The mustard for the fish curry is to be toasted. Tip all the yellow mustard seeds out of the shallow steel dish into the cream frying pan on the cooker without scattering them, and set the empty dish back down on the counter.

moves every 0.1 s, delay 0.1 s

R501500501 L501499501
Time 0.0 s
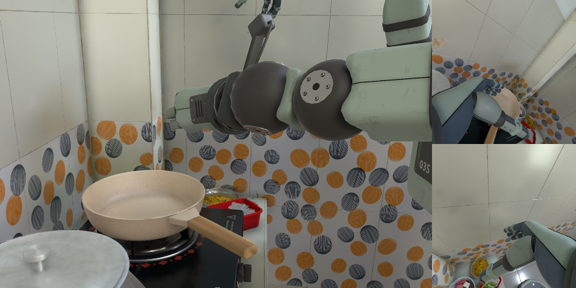C517 R523493521448579533573520565081t513490603i518589604m503590605r489590602e582475451 L499530399522523595597483482081t513510603i518411604m503411605r489410602e573506308

R499503503500498499500t500503501i500497501m500496500r500496500
R494508505501496498500t500507501i500493501m500493500r500493500
R488516510501493496500t500510501i500490501m500490500r500490500
R483525515502489493500t500511500i500489500m500489500r500490500
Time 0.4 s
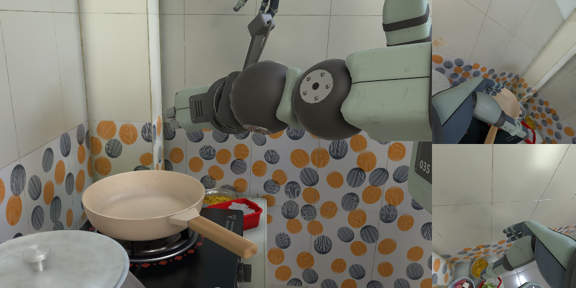C517 R521495522449580532571518568077t513494604i518584606m503585605r490585602e582475452 L499529399522523595597483481081t513510603i518411604m503411605r489410602e573506308

R479533519503486492500t500511500i500490500m500489500r500489500
R479539521503484492500t500511500i500490500m500489500r500489500
R481543521503482493500t500503500i500498500m500496500r500494500
R484545521504482494500t500511500i500494500m500497500r500495500
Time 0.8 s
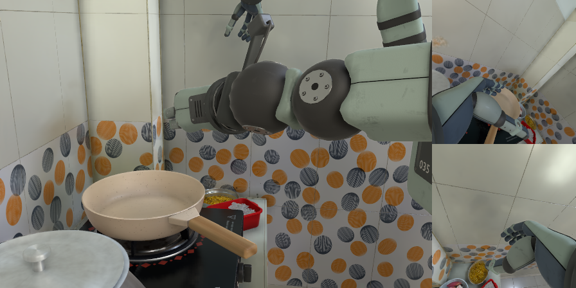C517 R512510530453585525556507582051t513507605i518571606m503571605r490571602e581474460 L499530399522523595597483482081t513510603i518411604m503411605r489410602e573506308

R488546520504482494500t500501500i500499500r500499500
R490548519505482494500t500504500i500496500m500495500r500496500
R493548517505482495500t500507499i500496499m500497499
R496548516505482496500t501522496i500488498m500493499
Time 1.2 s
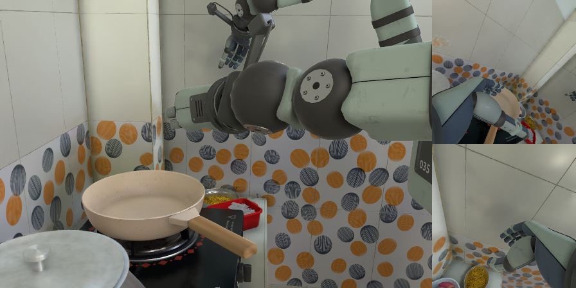C517 R507530538455588518532497595044t513512605i518568606m503568605r490568602e580474470 L499529399522523595597483482081t513510603i518411604m503411605r489410602e573506308

R499548514505482496500t500501500i500499500m500498500
R501548512505481496500t500494501
R504546510505481497500
R506545509506482498500
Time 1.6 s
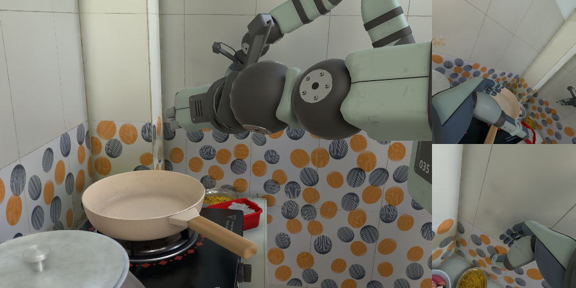C517 R506551543457589512505489599036t513516604i518565605m503565605r490566602e578476480 L499529399522523595597483482081t513510603i518411604m503411605r489410602e573506308

R508544506506482498500t500498500
R509542504506482498500
R510540502506482498500
R512539501507482498500
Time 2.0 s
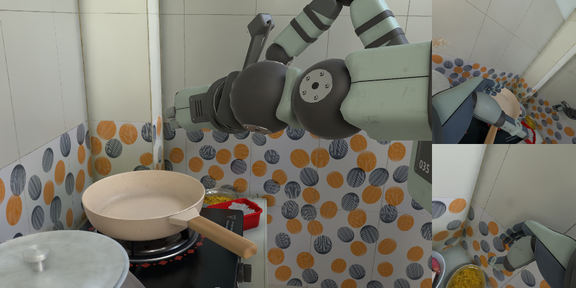C517 R509570545457590508478481596040t513513605i518566605m503565605r490566602e575480490 L499529399522523595597483482081t513510603i518411604m503411605r489410602e573506308

R513538499507481498500
R513536497507481499500
R512534496507482499500
R512533495508482499500
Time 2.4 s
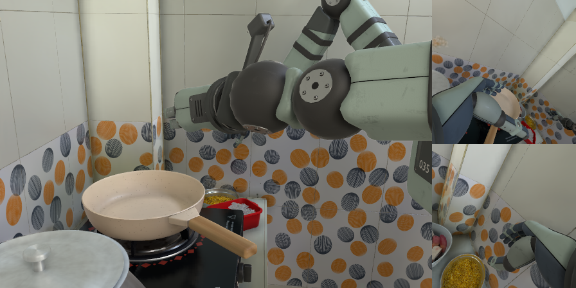C517 R513586544457590506453472584040t513513605i518566605m503565605r490566602e574487503 L499529399522523595597483482081t513510603i518411604m503411605r489410602e573506308

R512532495509482499500
R511531494509482499500
R510529494509482500500
R508528495510483501500
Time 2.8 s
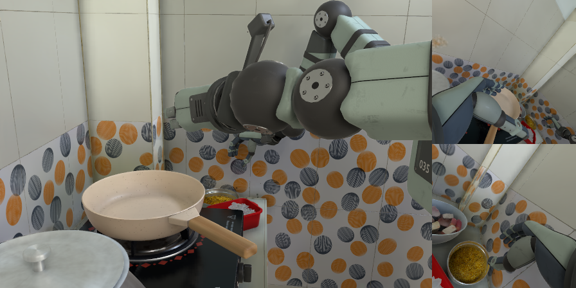C517 R518600542458590506433464565040t513513605i518566605m503565605r490566602e574499516 L499529399522523595597483482081t513510603i518411604m503411605r489410602e573506308

R507528496511483501500
R504528496511483501500
R502526497511484501500
R501524499511486501500
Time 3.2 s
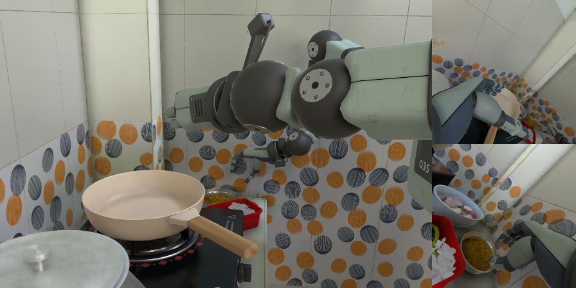C517 R519614541454588510420454538040t513513605i518566605m503565605r490566602e574520529 L499529399522523595597483482081t513510603i518411604m503411605r489410602e573506308

R500519499509489501500
R500513500506493501500
R500507500504496501500
hold
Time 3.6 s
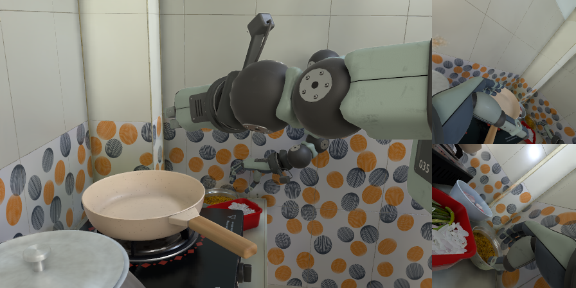C517 R519620542452587513417450525040t513513605i518566605m503565605r490566602e576529532 L499529399522523595597483482081t513510603i518411604m503411605r489410602e573506308

hold
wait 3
R502498499
R502498498
hold
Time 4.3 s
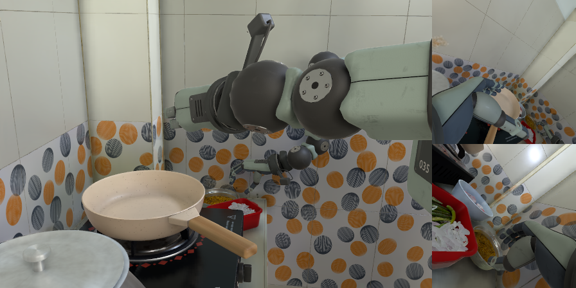C517 R519620542452586514417450523040t513513605i518566605m503565605r490566602e576530533 L499529399522523595597483482081t513510603i518411604m503411605r489410602e573506308

hold
R501500499t500501500
R501504499t500504500i500496500m500496500r500496500
R500510500t500505500i500495500m500495500r500495500
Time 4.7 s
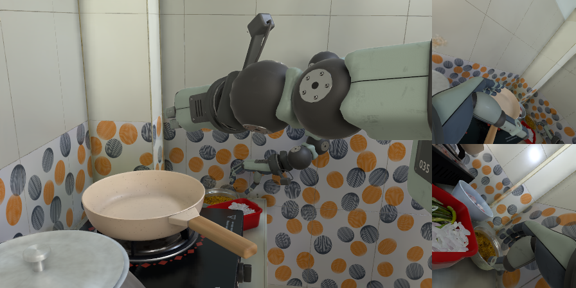C517 R519620541452586514417450523040t513513605i518566605m503565605r490566602e576530533 L499529399522523595597483482081t513510603i518411604m503411605r489410602e573506308

R499517500t500505500i500495500r500495500
R498521501t500505500i500495500m500495500r500495500
R498522501t500505500i500495500m500495500r500495500
R497519501t500505500i500495500m500495500r500495500
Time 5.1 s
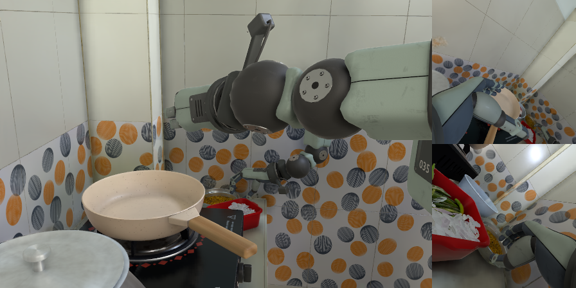C517 R518628542452586514417450523028t513519605i518559605m503559605r490560602e577537534 L499529399522523595597483482081t513510603i518411604m503411605r489410602e573506308

R498515500t500505500i500495500m500495500r500495500
R499510500t500505500i500495500m500495500r500495500
R499506499t500505500i500495500m500495500r500495500
R500504499t500505500i500495500m500495500r500494500
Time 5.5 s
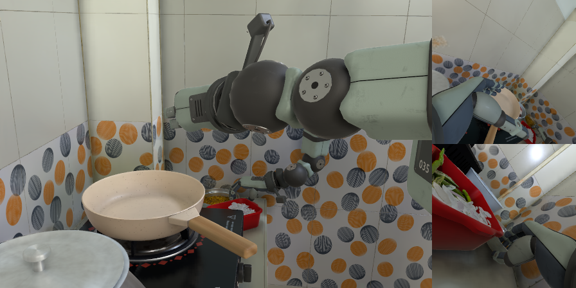C517 R517634542452586514417450524016t513525605i518553605m503553605r490554602e577544534 L499529399522523595597483482081t513510603i518411604m503411605r489410602e573506308

Rt500505500i500494500m500495500r500494500
Rt500505500i500494500m500495500r500494500
Rt500505500i500494500m500495500r500500499
Rt500505500i500494500m500495500
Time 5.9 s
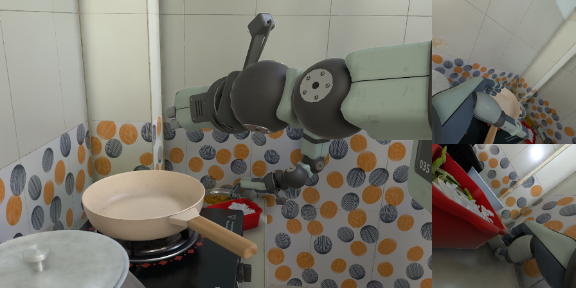C517 R517635542452587514417450524003t513531605i518546606m503546605r490547603e576545534 L499529399522523595597483482081t513510603i518411604m503411605r489410602e573506308

Rt500506498i500496498m500499499r500498499
Rt502521491i499487494m500494497r500498499
Rt504533482i498479490m501490495r500497499
Rt505535479i498477489m501489495r501496498
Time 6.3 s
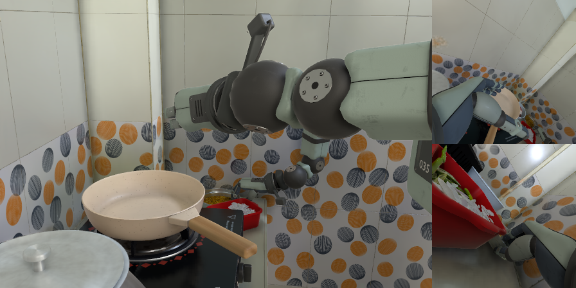C517 R517635542452587514417450524000t513534604i518545605m503544605r489548602e576545534 L499529399522523595597483482081t513510603i518411604m503411605r489410602e573506308

hold
hold
R500495499500500501500r500497499
R500489498
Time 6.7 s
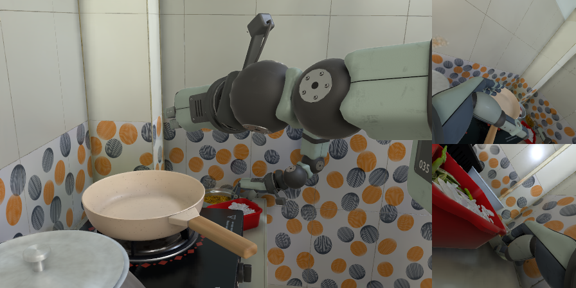C517 R517635542452587514417450523000t514535604i517544606m506543605r490547601e576545534 L499529399522523595597483482081t513510603i518411604m503411605r489410602e573506308

R500481498501500502500
R500474497501500503500
R500471497501500504500
R500471497501500504500
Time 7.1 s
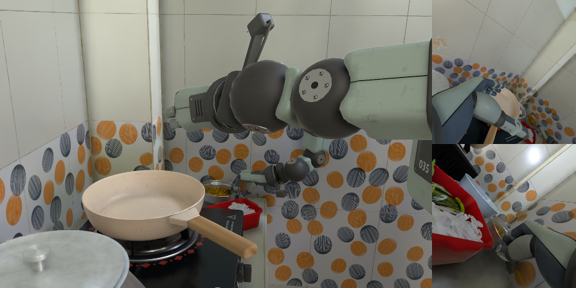C517 R516627541449585514418447523000t514535604i517545606m506543605r490546601e578540535 L499529399522523595597483482081t513510603i518411604m503411605r489410602e573506308

R499476497
R499482497501500502500
R500490498
hold
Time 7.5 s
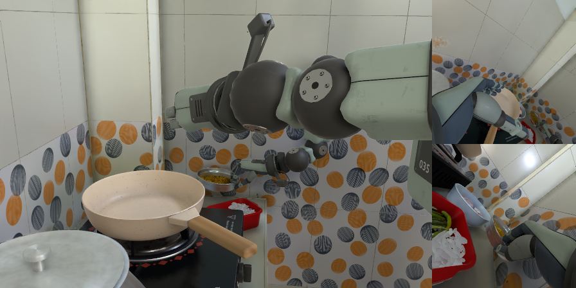C517 R516618540446583515420444522000t514535604i517545606m506543605r490546601e578533534 L499529399522523595597483482081t513510603i518411604m503411605r489410602e573506308

R501498500
hold
hold
hold
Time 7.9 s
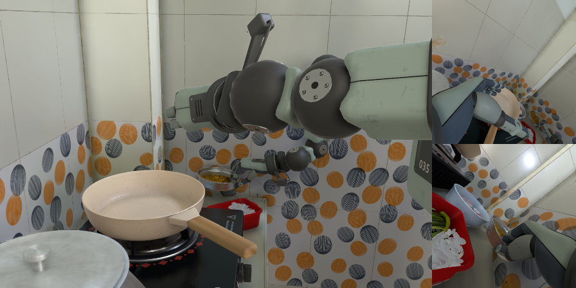C517 R516618541446583515420444522000t514535604i517545606m506543605r490546601e578532534 L499529399522523595597483482081t513510603i518411604m503411605r489410602e573506308

hold
hold
hold
hold
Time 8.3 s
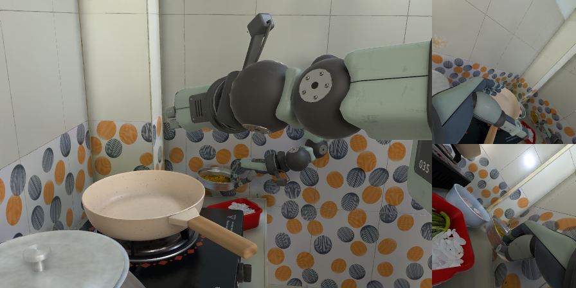C517 R516618541446583515420444522000t514535604i517545606m506543605r490546601e578532534 L499529399522523595597483482081t513510603i518411604m503411605r489410602e573506308

hold
hold
hold
hold
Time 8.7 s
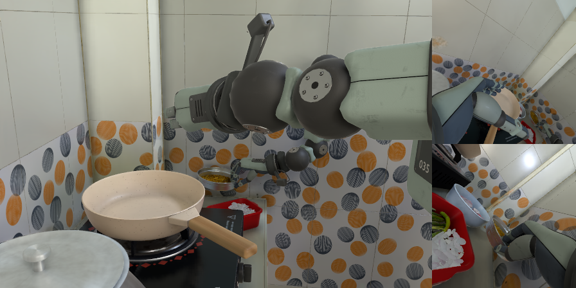C517 R516618541446583515420444522000t514535604i517545606m506543605r490546601e578532534 L499529399522523595597483482081t513510603i518411604m503411605r489410602e573506308

hold
hold
hold
hold
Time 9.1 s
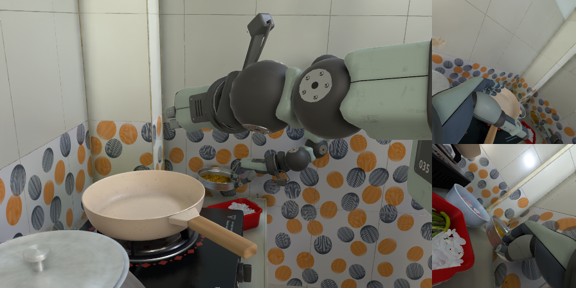C517 R516618541446583515420444522000t514535604i517545606m506543605r490546601e578532534 L499529399522523595597483482081t513510603i518411604m503411605r489410602e573506308

hold
hold
hold
hold
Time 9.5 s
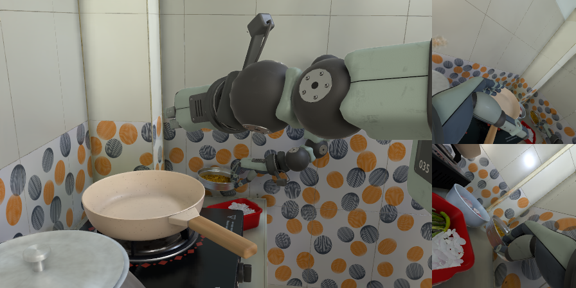C517 R516618541446583515420444522000t514535604i517545606m506543605r490546601e578532534 L499529399522523595597483482081t513510603i518411604m503411605r489410602e573506308

hold
hold
hold
hold
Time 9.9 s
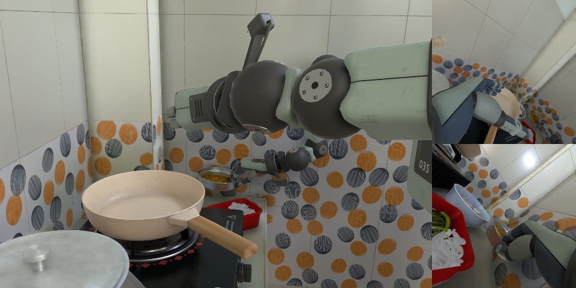C517 R516618541446583515420444522000t514535604i517545606m506543605r490546601e578532534 L499529399522523595597483482081t513510603i518411604m503411605r489410602e573506308

hold
hold
hold
hold
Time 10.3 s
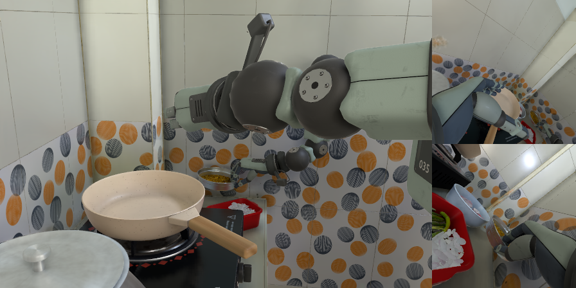C517 R516618541446583515420444522000t514535604i517545606m506543605r490546601e578532534 L499529399522523595597483482081t513510603i518411604m503411605r489410602e573506308

hold
hold
hold
hold
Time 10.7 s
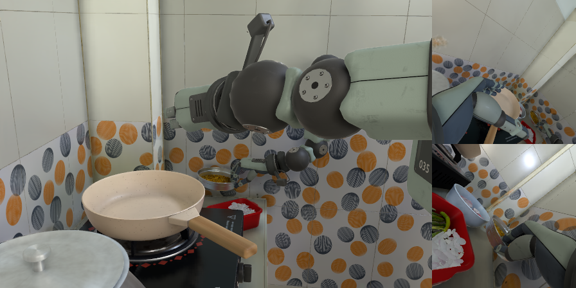C517 R516618541446583515420444522000t514535604i517545606m506543605r490546601e578532534 L499529399522523595597483482081t513510603i518411604m503411605r489410602e573506308

hold
hold
hold
hold
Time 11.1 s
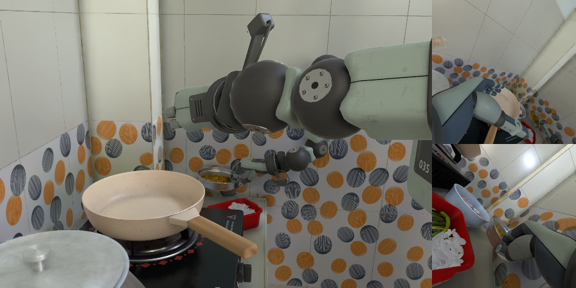C517 R516618541446583515420444522000t514535604i517545606m506543605r490546601e578532534 L499529399522523595597483482081t513510603i518411604m503411605r489410602e573506308

hold
hold
hold
hold
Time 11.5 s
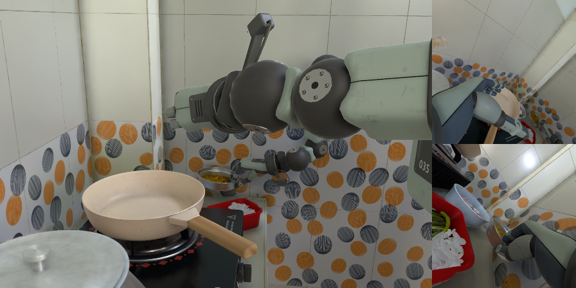C517 R516618541446583515420444522000t514535604i517545606m506543605r490546601e578532534 L499529399522523595597483482081t513510603i518411604m503411605r489410602e573506308

hold
hold
hold
hold
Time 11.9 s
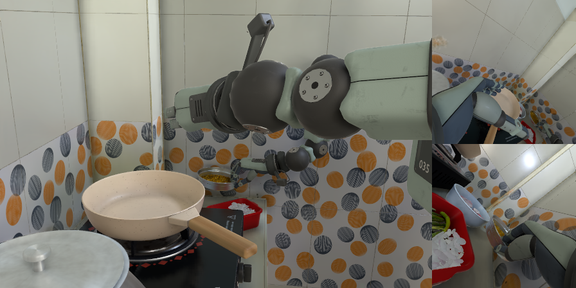C517 R516618541446583515420444522000t514535604i517545606m506543605r490546601e578532534 L499529399522523595597483482081t513510603i518411604m503411605r489410602e573506308

hold
hold
hold
hold
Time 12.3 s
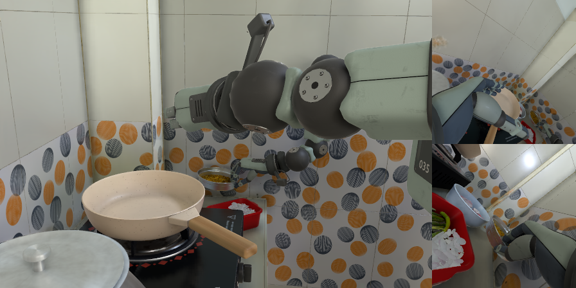C517 R516618541446583515420444522000t514535604i517545606m506543605r490546601e578532534 L499529399522523595597483482081t513510603i518411604m503411605r489410602e573506308

hold
hold
hold
hold
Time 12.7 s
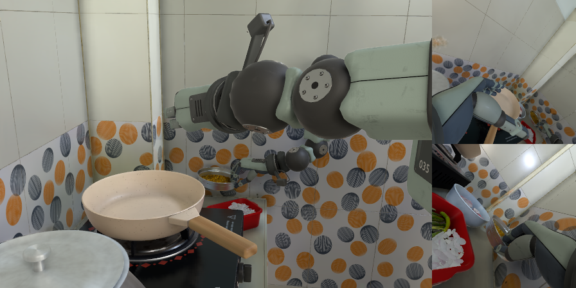C517 R516618541446583515420444522000t514535604i517545606m506543605r490546601e578532534 L499529399522523595597483482081t513510603i518411604m503411605r489410602e573506308

hold
hold
hold
hold
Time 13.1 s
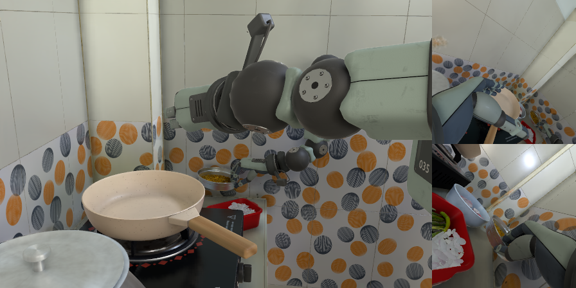C517 R516618541446583515420444522000t514535604i517545606m506543605r490546601e578532534 L499529399522523595597483482081t513510603i518411604m503411605r489410602e573506308

hold
hold
hold
hold
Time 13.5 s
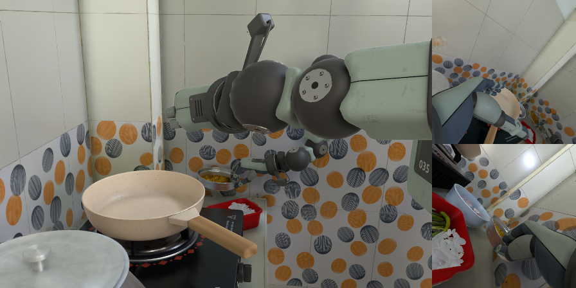C517 R516618541446583515420444522000t514535604i517545606m506543605r490546601e578532534 L499529399522523595597483482081t513510603i518411604m503411605r489410602e573506308

hold
hold
hold
hold
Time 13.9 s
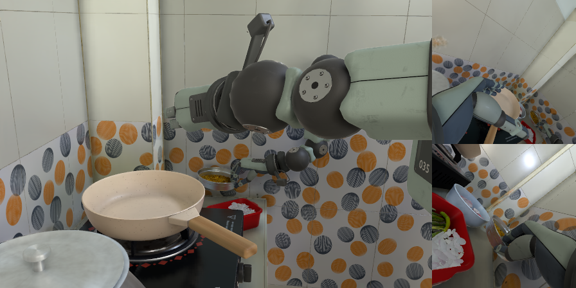C517 R516618541446583515420444522000t514535604i517545606m506543605r490546601e578532534 L499529399522523595597483482081t513510603i518411604m503411605r489410602e573506308

hold
hold
hold
hold
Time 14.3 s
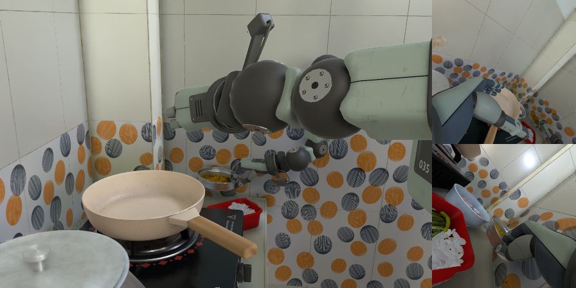C517 R516618541446583515420444522000t514535604i517545606m506543605r490546601e578532534 L499529399522523595597483482081t513510603i518411604m503411605r489410602e573506308

hold
hold
hold
hold
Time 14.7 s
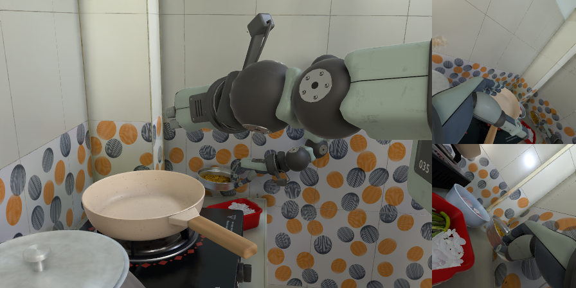C517 R516618541446583515420444522000t514535604i517545606m506543605r490546601e578532534 L499529399522523595597483482081t513510603i518411604m503411605r489410602e573506308

hold
hold
hold
hold
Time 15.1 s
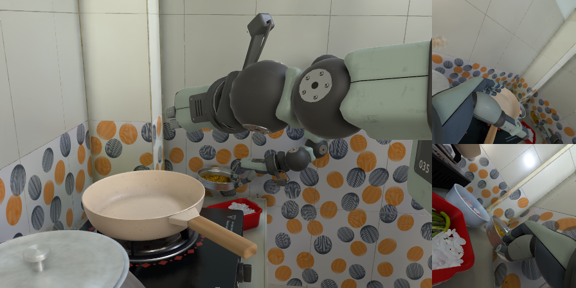C517 R516618541446583515420444522000t514535604i517545606m506543605r490546601e578532534 L499529399522523595597483482081t513510603i518411604m503411605r489410602e573506308

hold
hold
hold
hold
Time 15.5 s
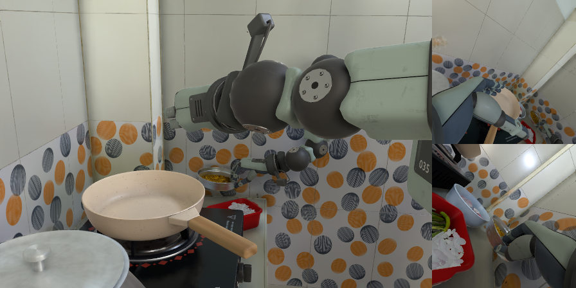C517 R516618541446583515420444522000t514535604i517545606m506543605r490546601e578532534 L499529399522523595597483482081t513510603i518411604m503411605r489410602e573506308

hold
R501497499
R500491496
R499484492500501500500
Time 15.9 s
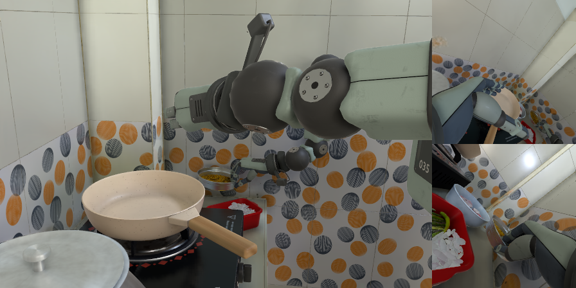C517 R516617540446583515420444522000t514535604i517545606m506543605r490546601e578532534 L499529399522523595597483482081t513510603i518411604m503411605r489410602e573506308

R496474487500502499500
R494465483
R492458476500499497500
R491455471500497495500
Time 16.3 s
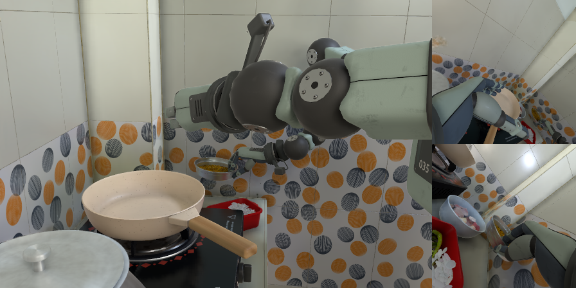C517 R513606535448584516419446523000t514535604i517545606m506543605r490546601e574521529 L499529399522523595597483482081t513510603i518411604m503411605r489410602e573506308

R489454466501495495500e491441456
R489457463501493495500e496446452
R487462459501490496500e498456452
R486467456501488497500e499466456
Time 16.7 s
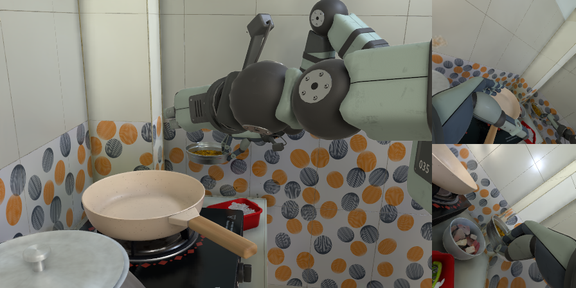C517 R509588520454588512414452516000t515535604i517545606m506543605r490546601e570497512 L499530399522523595597483481081t513510603i518411604m503411605r489410602e573506308

R484474453500487499500
R483479451500487500500
R482484449500487500500
R482487448500488500500
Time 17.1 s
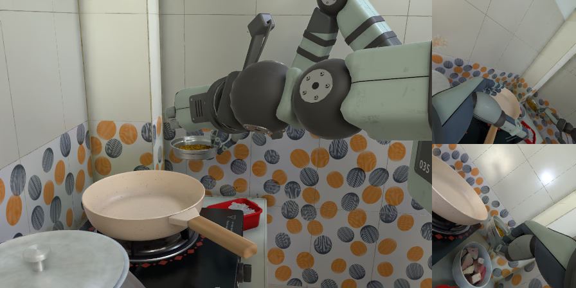C517 R502578500454589505411454499000t515535604i517545606m506543605r490546601e570486495 L499529399522523595597483482081t513510603i518411604m503411605r489410602e573506308

R482492448500489500500
R482495447499491500500
R483495447497494499500
R485494447495496497500
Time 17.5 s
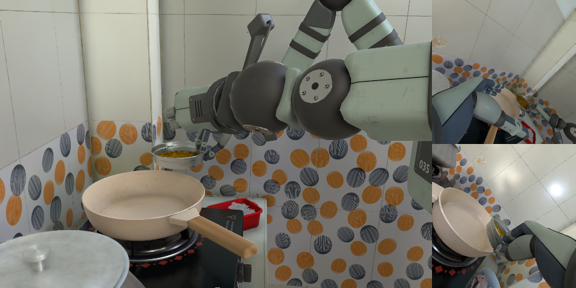C517 R493575474455589496412455486000t515535604i517545606m506543605r490546601e565483475 L499530399522523595597483482081t513510603i518411604m503411605r489410602e573506308

R487493448491499494500
R489493452488501491500
R492494462486503489500
R495496473485504489500
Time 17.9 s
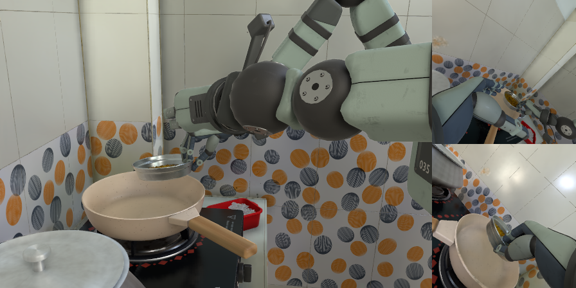C517 R488573455465592484408463491000t515535604i517545606m506543605r490546601e566482463 L499529399522523595597483481081t513510603i518411604m503411605r489410602e573506308

R496498483484504489500
R497500491484504489500
R497502496484504489500
R498503498484504489500
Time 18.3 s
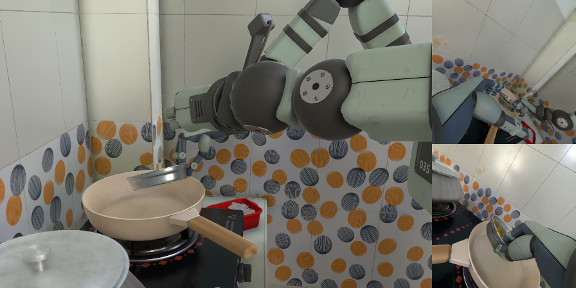C517 R486573447480591463402481505000t515535604i517545606m506543605r490546601e565482465 L499529399522523595597483482081t513510603i518411604m503411605r489410602e573506308

R497503500484504490500
R497504502485504490500
R497503503486503491500
R497503504487503492500
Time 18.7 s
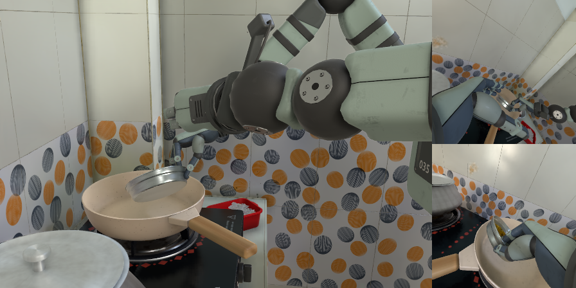C517 R485575447490584446401496512000t515535604i517545606m506543605r490545601e562485472 L499529399522523595597483482081t513510603i518411604m503411605r489410602e573506308

R497502505487503493500
R497501505487503493500
R496500506487503493500
R496499507487503493500
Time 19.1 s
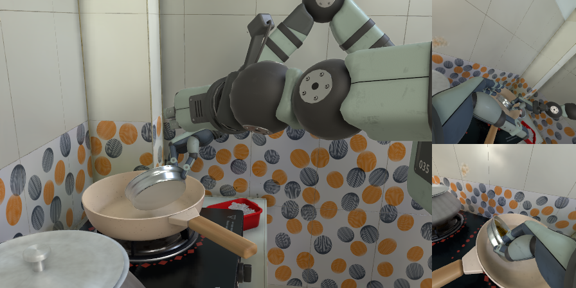C517 R484575448496572431402510516000t515535604i517545606m506543605r490545601e559489481 L499529399522523595597483482081t513510603i518411604m503411605r489410602e573506308

R496497508487503493500
R496496508487503494500
R496496508487503494500
R496495509487503494500
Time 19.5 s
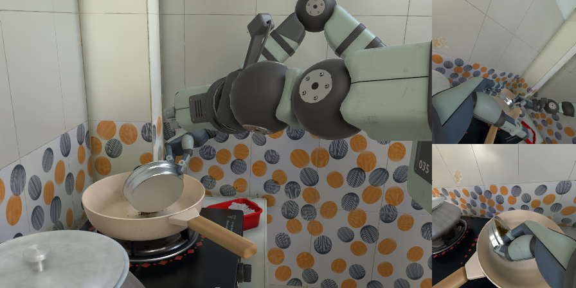C517 R481573451500556417405525517000t515535604i517545606m506543605r490545601e557495493 L499529399522523595597483482081t513510603i518411604m503411605r489410602e573506308

R496495510487503494500
R496496510487503494500
R496497510487503494500
R496497509486503494500
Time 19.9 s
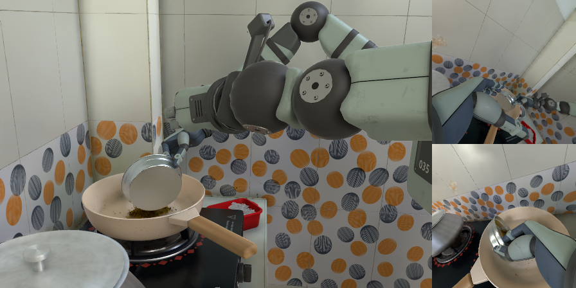C517 R479571454501542409408535516000t515535604i517545606m506543605r490545601e556500499 L499529399522523595597483482081t513510603i518411604m503411605r489410602e573506308

R497498510486503494500
R497499510486503495500
R497499511486503495500
R498499511486503495500
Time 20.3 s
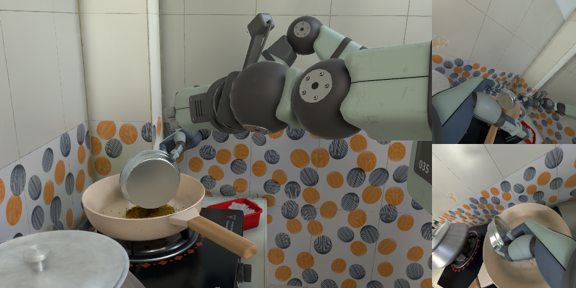C517 R477570459499519402412547510000t515535604i517545606m506543605r490545601e556510509 L499529399522523595597483482081t513510603i518411604m503411605r489410602e573506308

R498499511485503495500
R498499512484504494500
R498499512485503495500
R499499510487503496500
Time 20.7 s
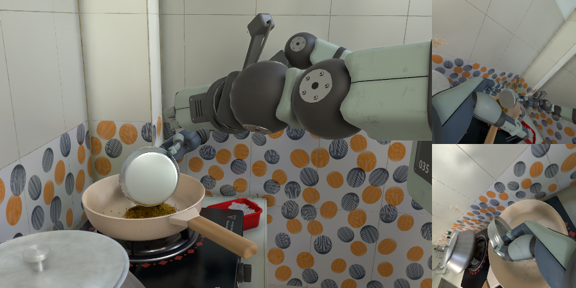C517 R475569464495497400417555503000t515535604i517545606m506543605r490545601e557520515 L499529399522523595597483482081t513510603i518411604m503411605r489410602e573506308

R500500507491502497500
R500499504494501498500
R501499502497501499500
hold
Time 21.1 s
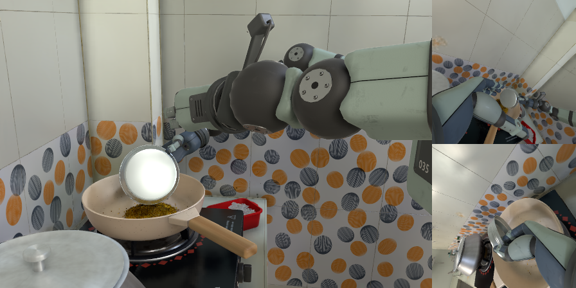C517 R474569467492488401419559499000t515535604i517545606m506543605r490545601e557524518 L499529399522523595597483482081t513510603i518411604m503411605r489410602e573506308

hold
R501499499
hold
R501498499
R502494499502500501500
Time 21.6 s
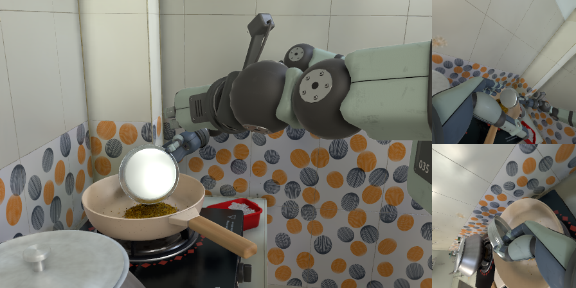C517 R474569467492488401419559499000t515535604i517545606m506543605r490545601e557524518 L499529399522523595597483482081t513510603i518411604m503411605r489410602e573506308

R503489499506499503500
R505482499510499504500
R507478501514499505500e507467490
R509475506516499506500
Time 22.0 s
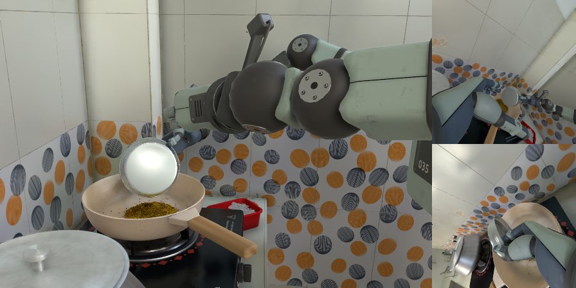C517 R475564467493498400417555504000t515535604i517545606m506543605r490545601e559519517 L499530399522523595597483482081t513510603i518411604m503411605r489410602e573506308

R511477510517500507500
R514480515518500507500
R516484520518500506500
R518489525518499506500
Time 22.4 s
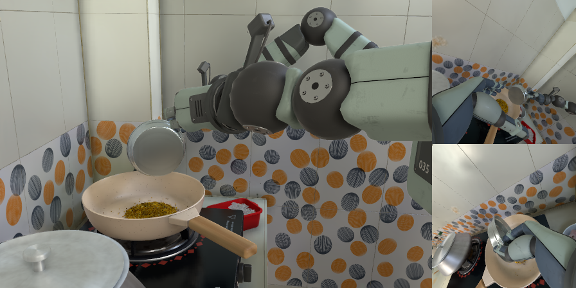C517 R480556472492523403412544517000t515535604i517545606m506543605r490545601e565503513 L499529399522523595597483481081t513510603i518411604m503411605r489410602e573506308

R520493529519499506500
R522498533519500506500
R524502536518500507500
R525506539518500507500
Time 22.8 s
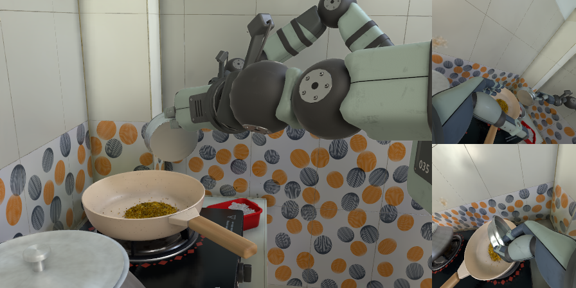C517 R488556485489547413409530527000t515535604i517545606m506543605r490545601e574492510 L499529399522523595597483481081t513510603i518411604m503411605r489410602e573506308

R525510540518500506500
R524515539519500505500
R523518538519500505500
R522521536519500506500
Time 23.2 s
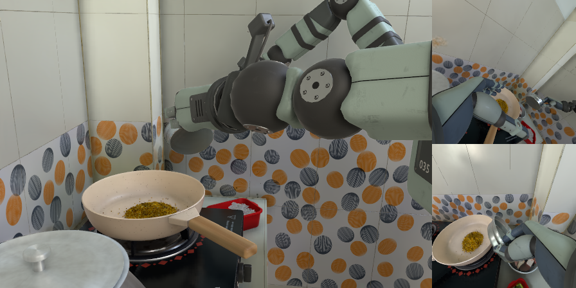C517 R498562503484568428407513533000t515535604i517545606m506543605r490545601e581487508 L499529399522523595597483481081t513510603i518411604m503411605r489410602e573506308

R521523535519500506500e490501495
R520526532519499505500e485504495
R518527528519499505500e488507501
R516529526518500506500e492510506
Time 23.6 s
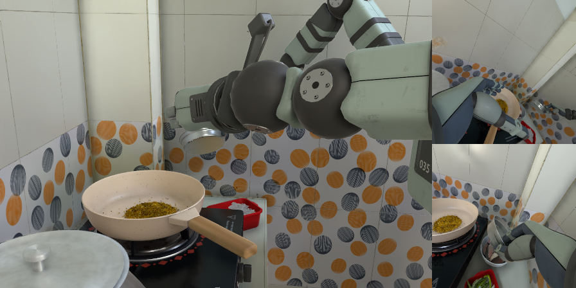C517 R506573518478583449406496534000t515535604i517545606m506543605r490545601e579487507 L499529399522523595597483482081t513510603i518411604m503411605r489410602e573506308

R516530524518500506500e492512509
R515531522519500505500
R513532519519499505500
R511534517519499505500
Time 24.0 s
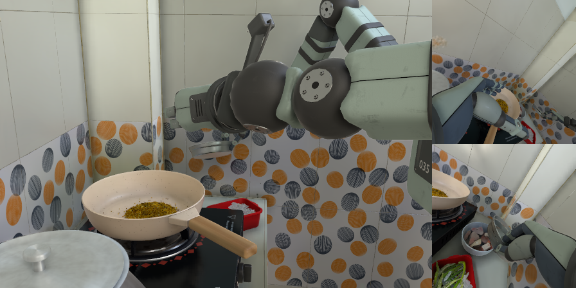C517 R512588530470592476407478530000t515535604i517545606m506543605r490545601e575494512 L499529399522523595597483482081t513510603i518411604m503411605r489410602e573506308

R510536515519499506500
R509540515519499506500e498535528
R509545514518499505500e502543532
R508549511516499504500
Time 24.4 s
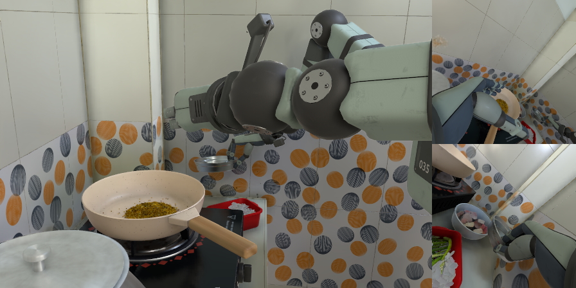C517 R515603537464593498409465522000t515535604i517545606m506543605r490545601e573504520 L499529399522523595597483482081t513510603i518411604m503411605r489410602e573506308

R507552508512500503500
R504548505507500502500t502533480i498477488m498491495r500498500
R502542502
R501532499
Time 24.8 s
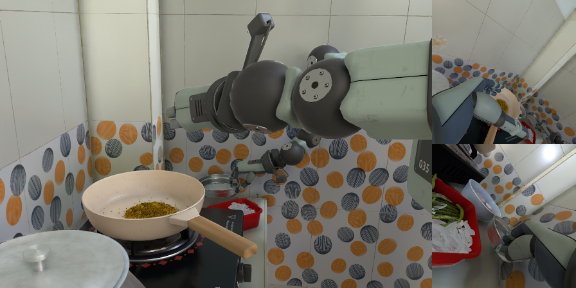C517 R516624541460591512410459516000t515535604i518545606m505543605r490545601e575526531 L499529400522523595597483482081t513510603i518411604m503411605r489410602e573506308

R502523499
R502516499r501497499
R501511499
R501505499
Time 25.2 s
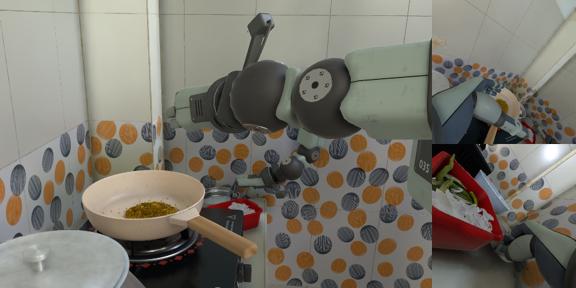C517 R516634541460591512410459516000t515535604i518545606m504543605r490544601e576538534 L499529399522523595597483482081t513510603i518411604m503411605r489410602e573506308

R501501499
hold
hold
Rt500518492i499488495m500496498r500499499
Rt500501500i500499500m500499500r500499500
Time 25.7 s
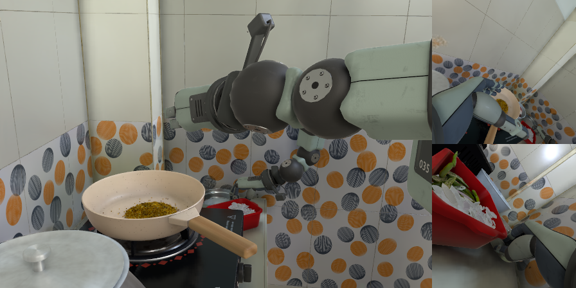C517 R516635541460591511410459516000t515535604i518545606m504542605r490544601e576539534 L499529399522523595597483482081t513510603i518411604m503411605r489410602e573506308

Rt500499500i500501500m500501500r500501500
R501499499501500500500r500501500
R501499499t500500499i500502500m500501499r500502500
Ri500505501m500502500r500502500
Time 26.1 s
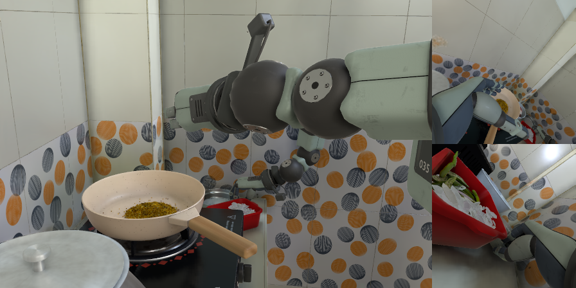C517 R516635541460591512410459516001t515531605i518545606m504544605r490546601e576539534 L499529399522523595597483482081t513510603i518411604m503411605r489410602e573506308

Rt500497499i500507499m500505500r500505500
Rt499493499i500508497m500509500r500509500
Rt498490500i500513499m500510501r500511501
Rt498493500i500508499m500508500r499508501
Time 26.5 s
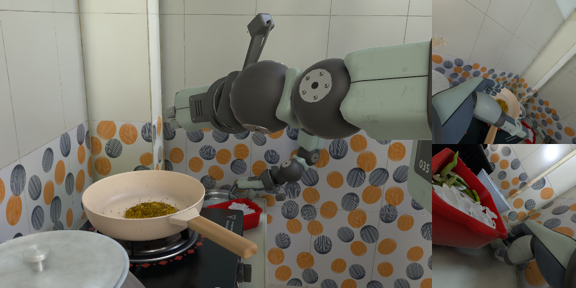C517 R516635541460591512410459516011t514527604i518551605m504550605r490552601e576539534 L499529399522523595597483482081t513510603i518411604m503411605r489410602e573506308

Ri500503501r499503501
Rt499496501m499502500
R502496499t499496501r500499500
R503491499
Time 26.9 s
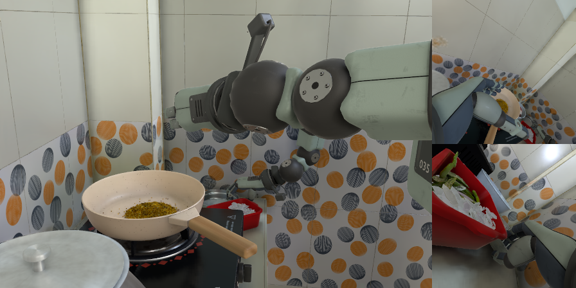C517 R516635540460591512410459516020t513524604i518557606m504556605r489557602e576539534 L499529399522523595597483482081t513510603i518411604m503411605r489410602e573506308

R504482498500500501500
R505473497500501501500t500501500
R507465495500502502500
R508460492501503504500
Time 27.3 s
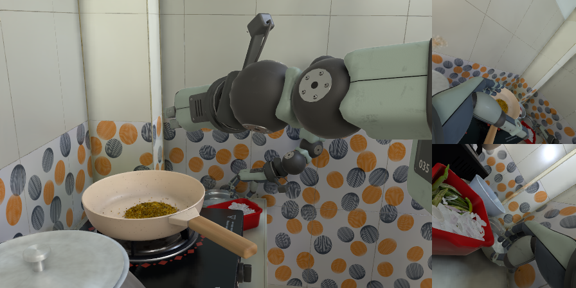C517 R518626540459591512411458516022t513521605i518556606m503556605r490557602e577533534 L499529400522523595597483482081t513510603i518411604m503411605r489410602e573506308

R508461489501504505500
R506466487501505504500
R504474488501504504500
R503482491501503503500
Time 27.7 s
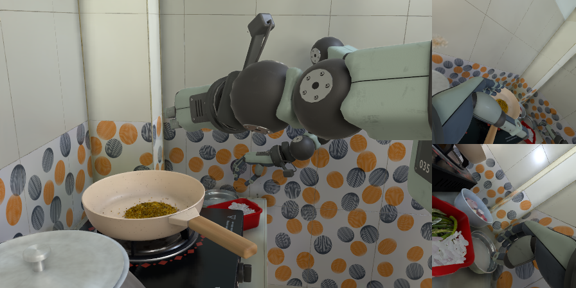C517 R520611536455588516415452521022t513522604i518556606m503556605r490557602e576521531 L499529399522523595597483481081t513510603i518411604m503411605r489410602e573506308

R503490494501502502500
R502495497
hold
hold
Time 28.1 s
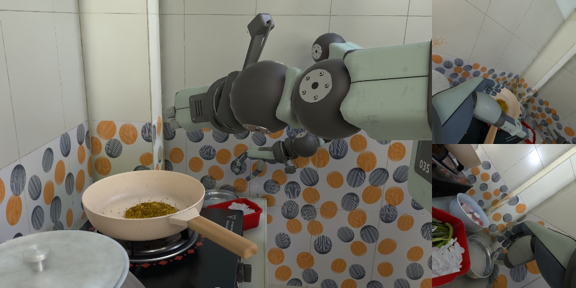C517 R521607534453587518416450523022t513522604i518556606m503556605r490557602e577518530 L499529399522523595597483482081t513510603i518411604m503411605r489410602e573506308

hold
hold
hold
hold
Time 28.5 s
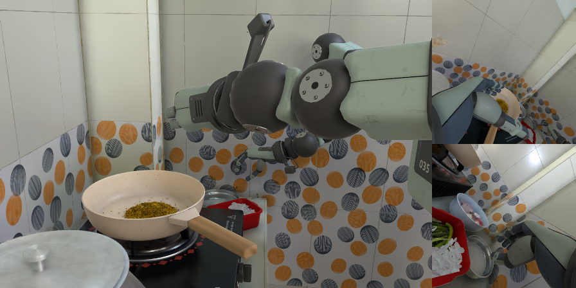C517 R521608534453587518416450522022t513522604i518556606m503556605r490557602e577518530 L499529399522523595597483482081t513510603i518411604m503411605r489410602e573506308

hold
hold
hold
hold
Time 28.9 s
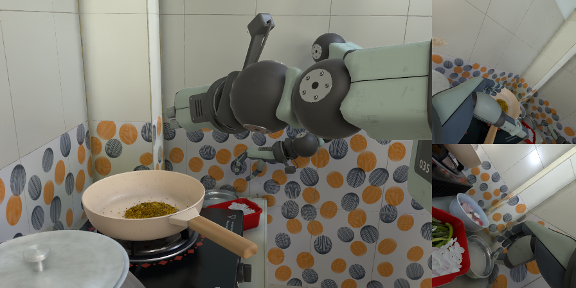C517 R521608534453587518416450522022t513522604i518556606m503556605r490557602e577518530 L499529399522523595597483482081t513510603i518411604m503411605r489410602e573506308

done
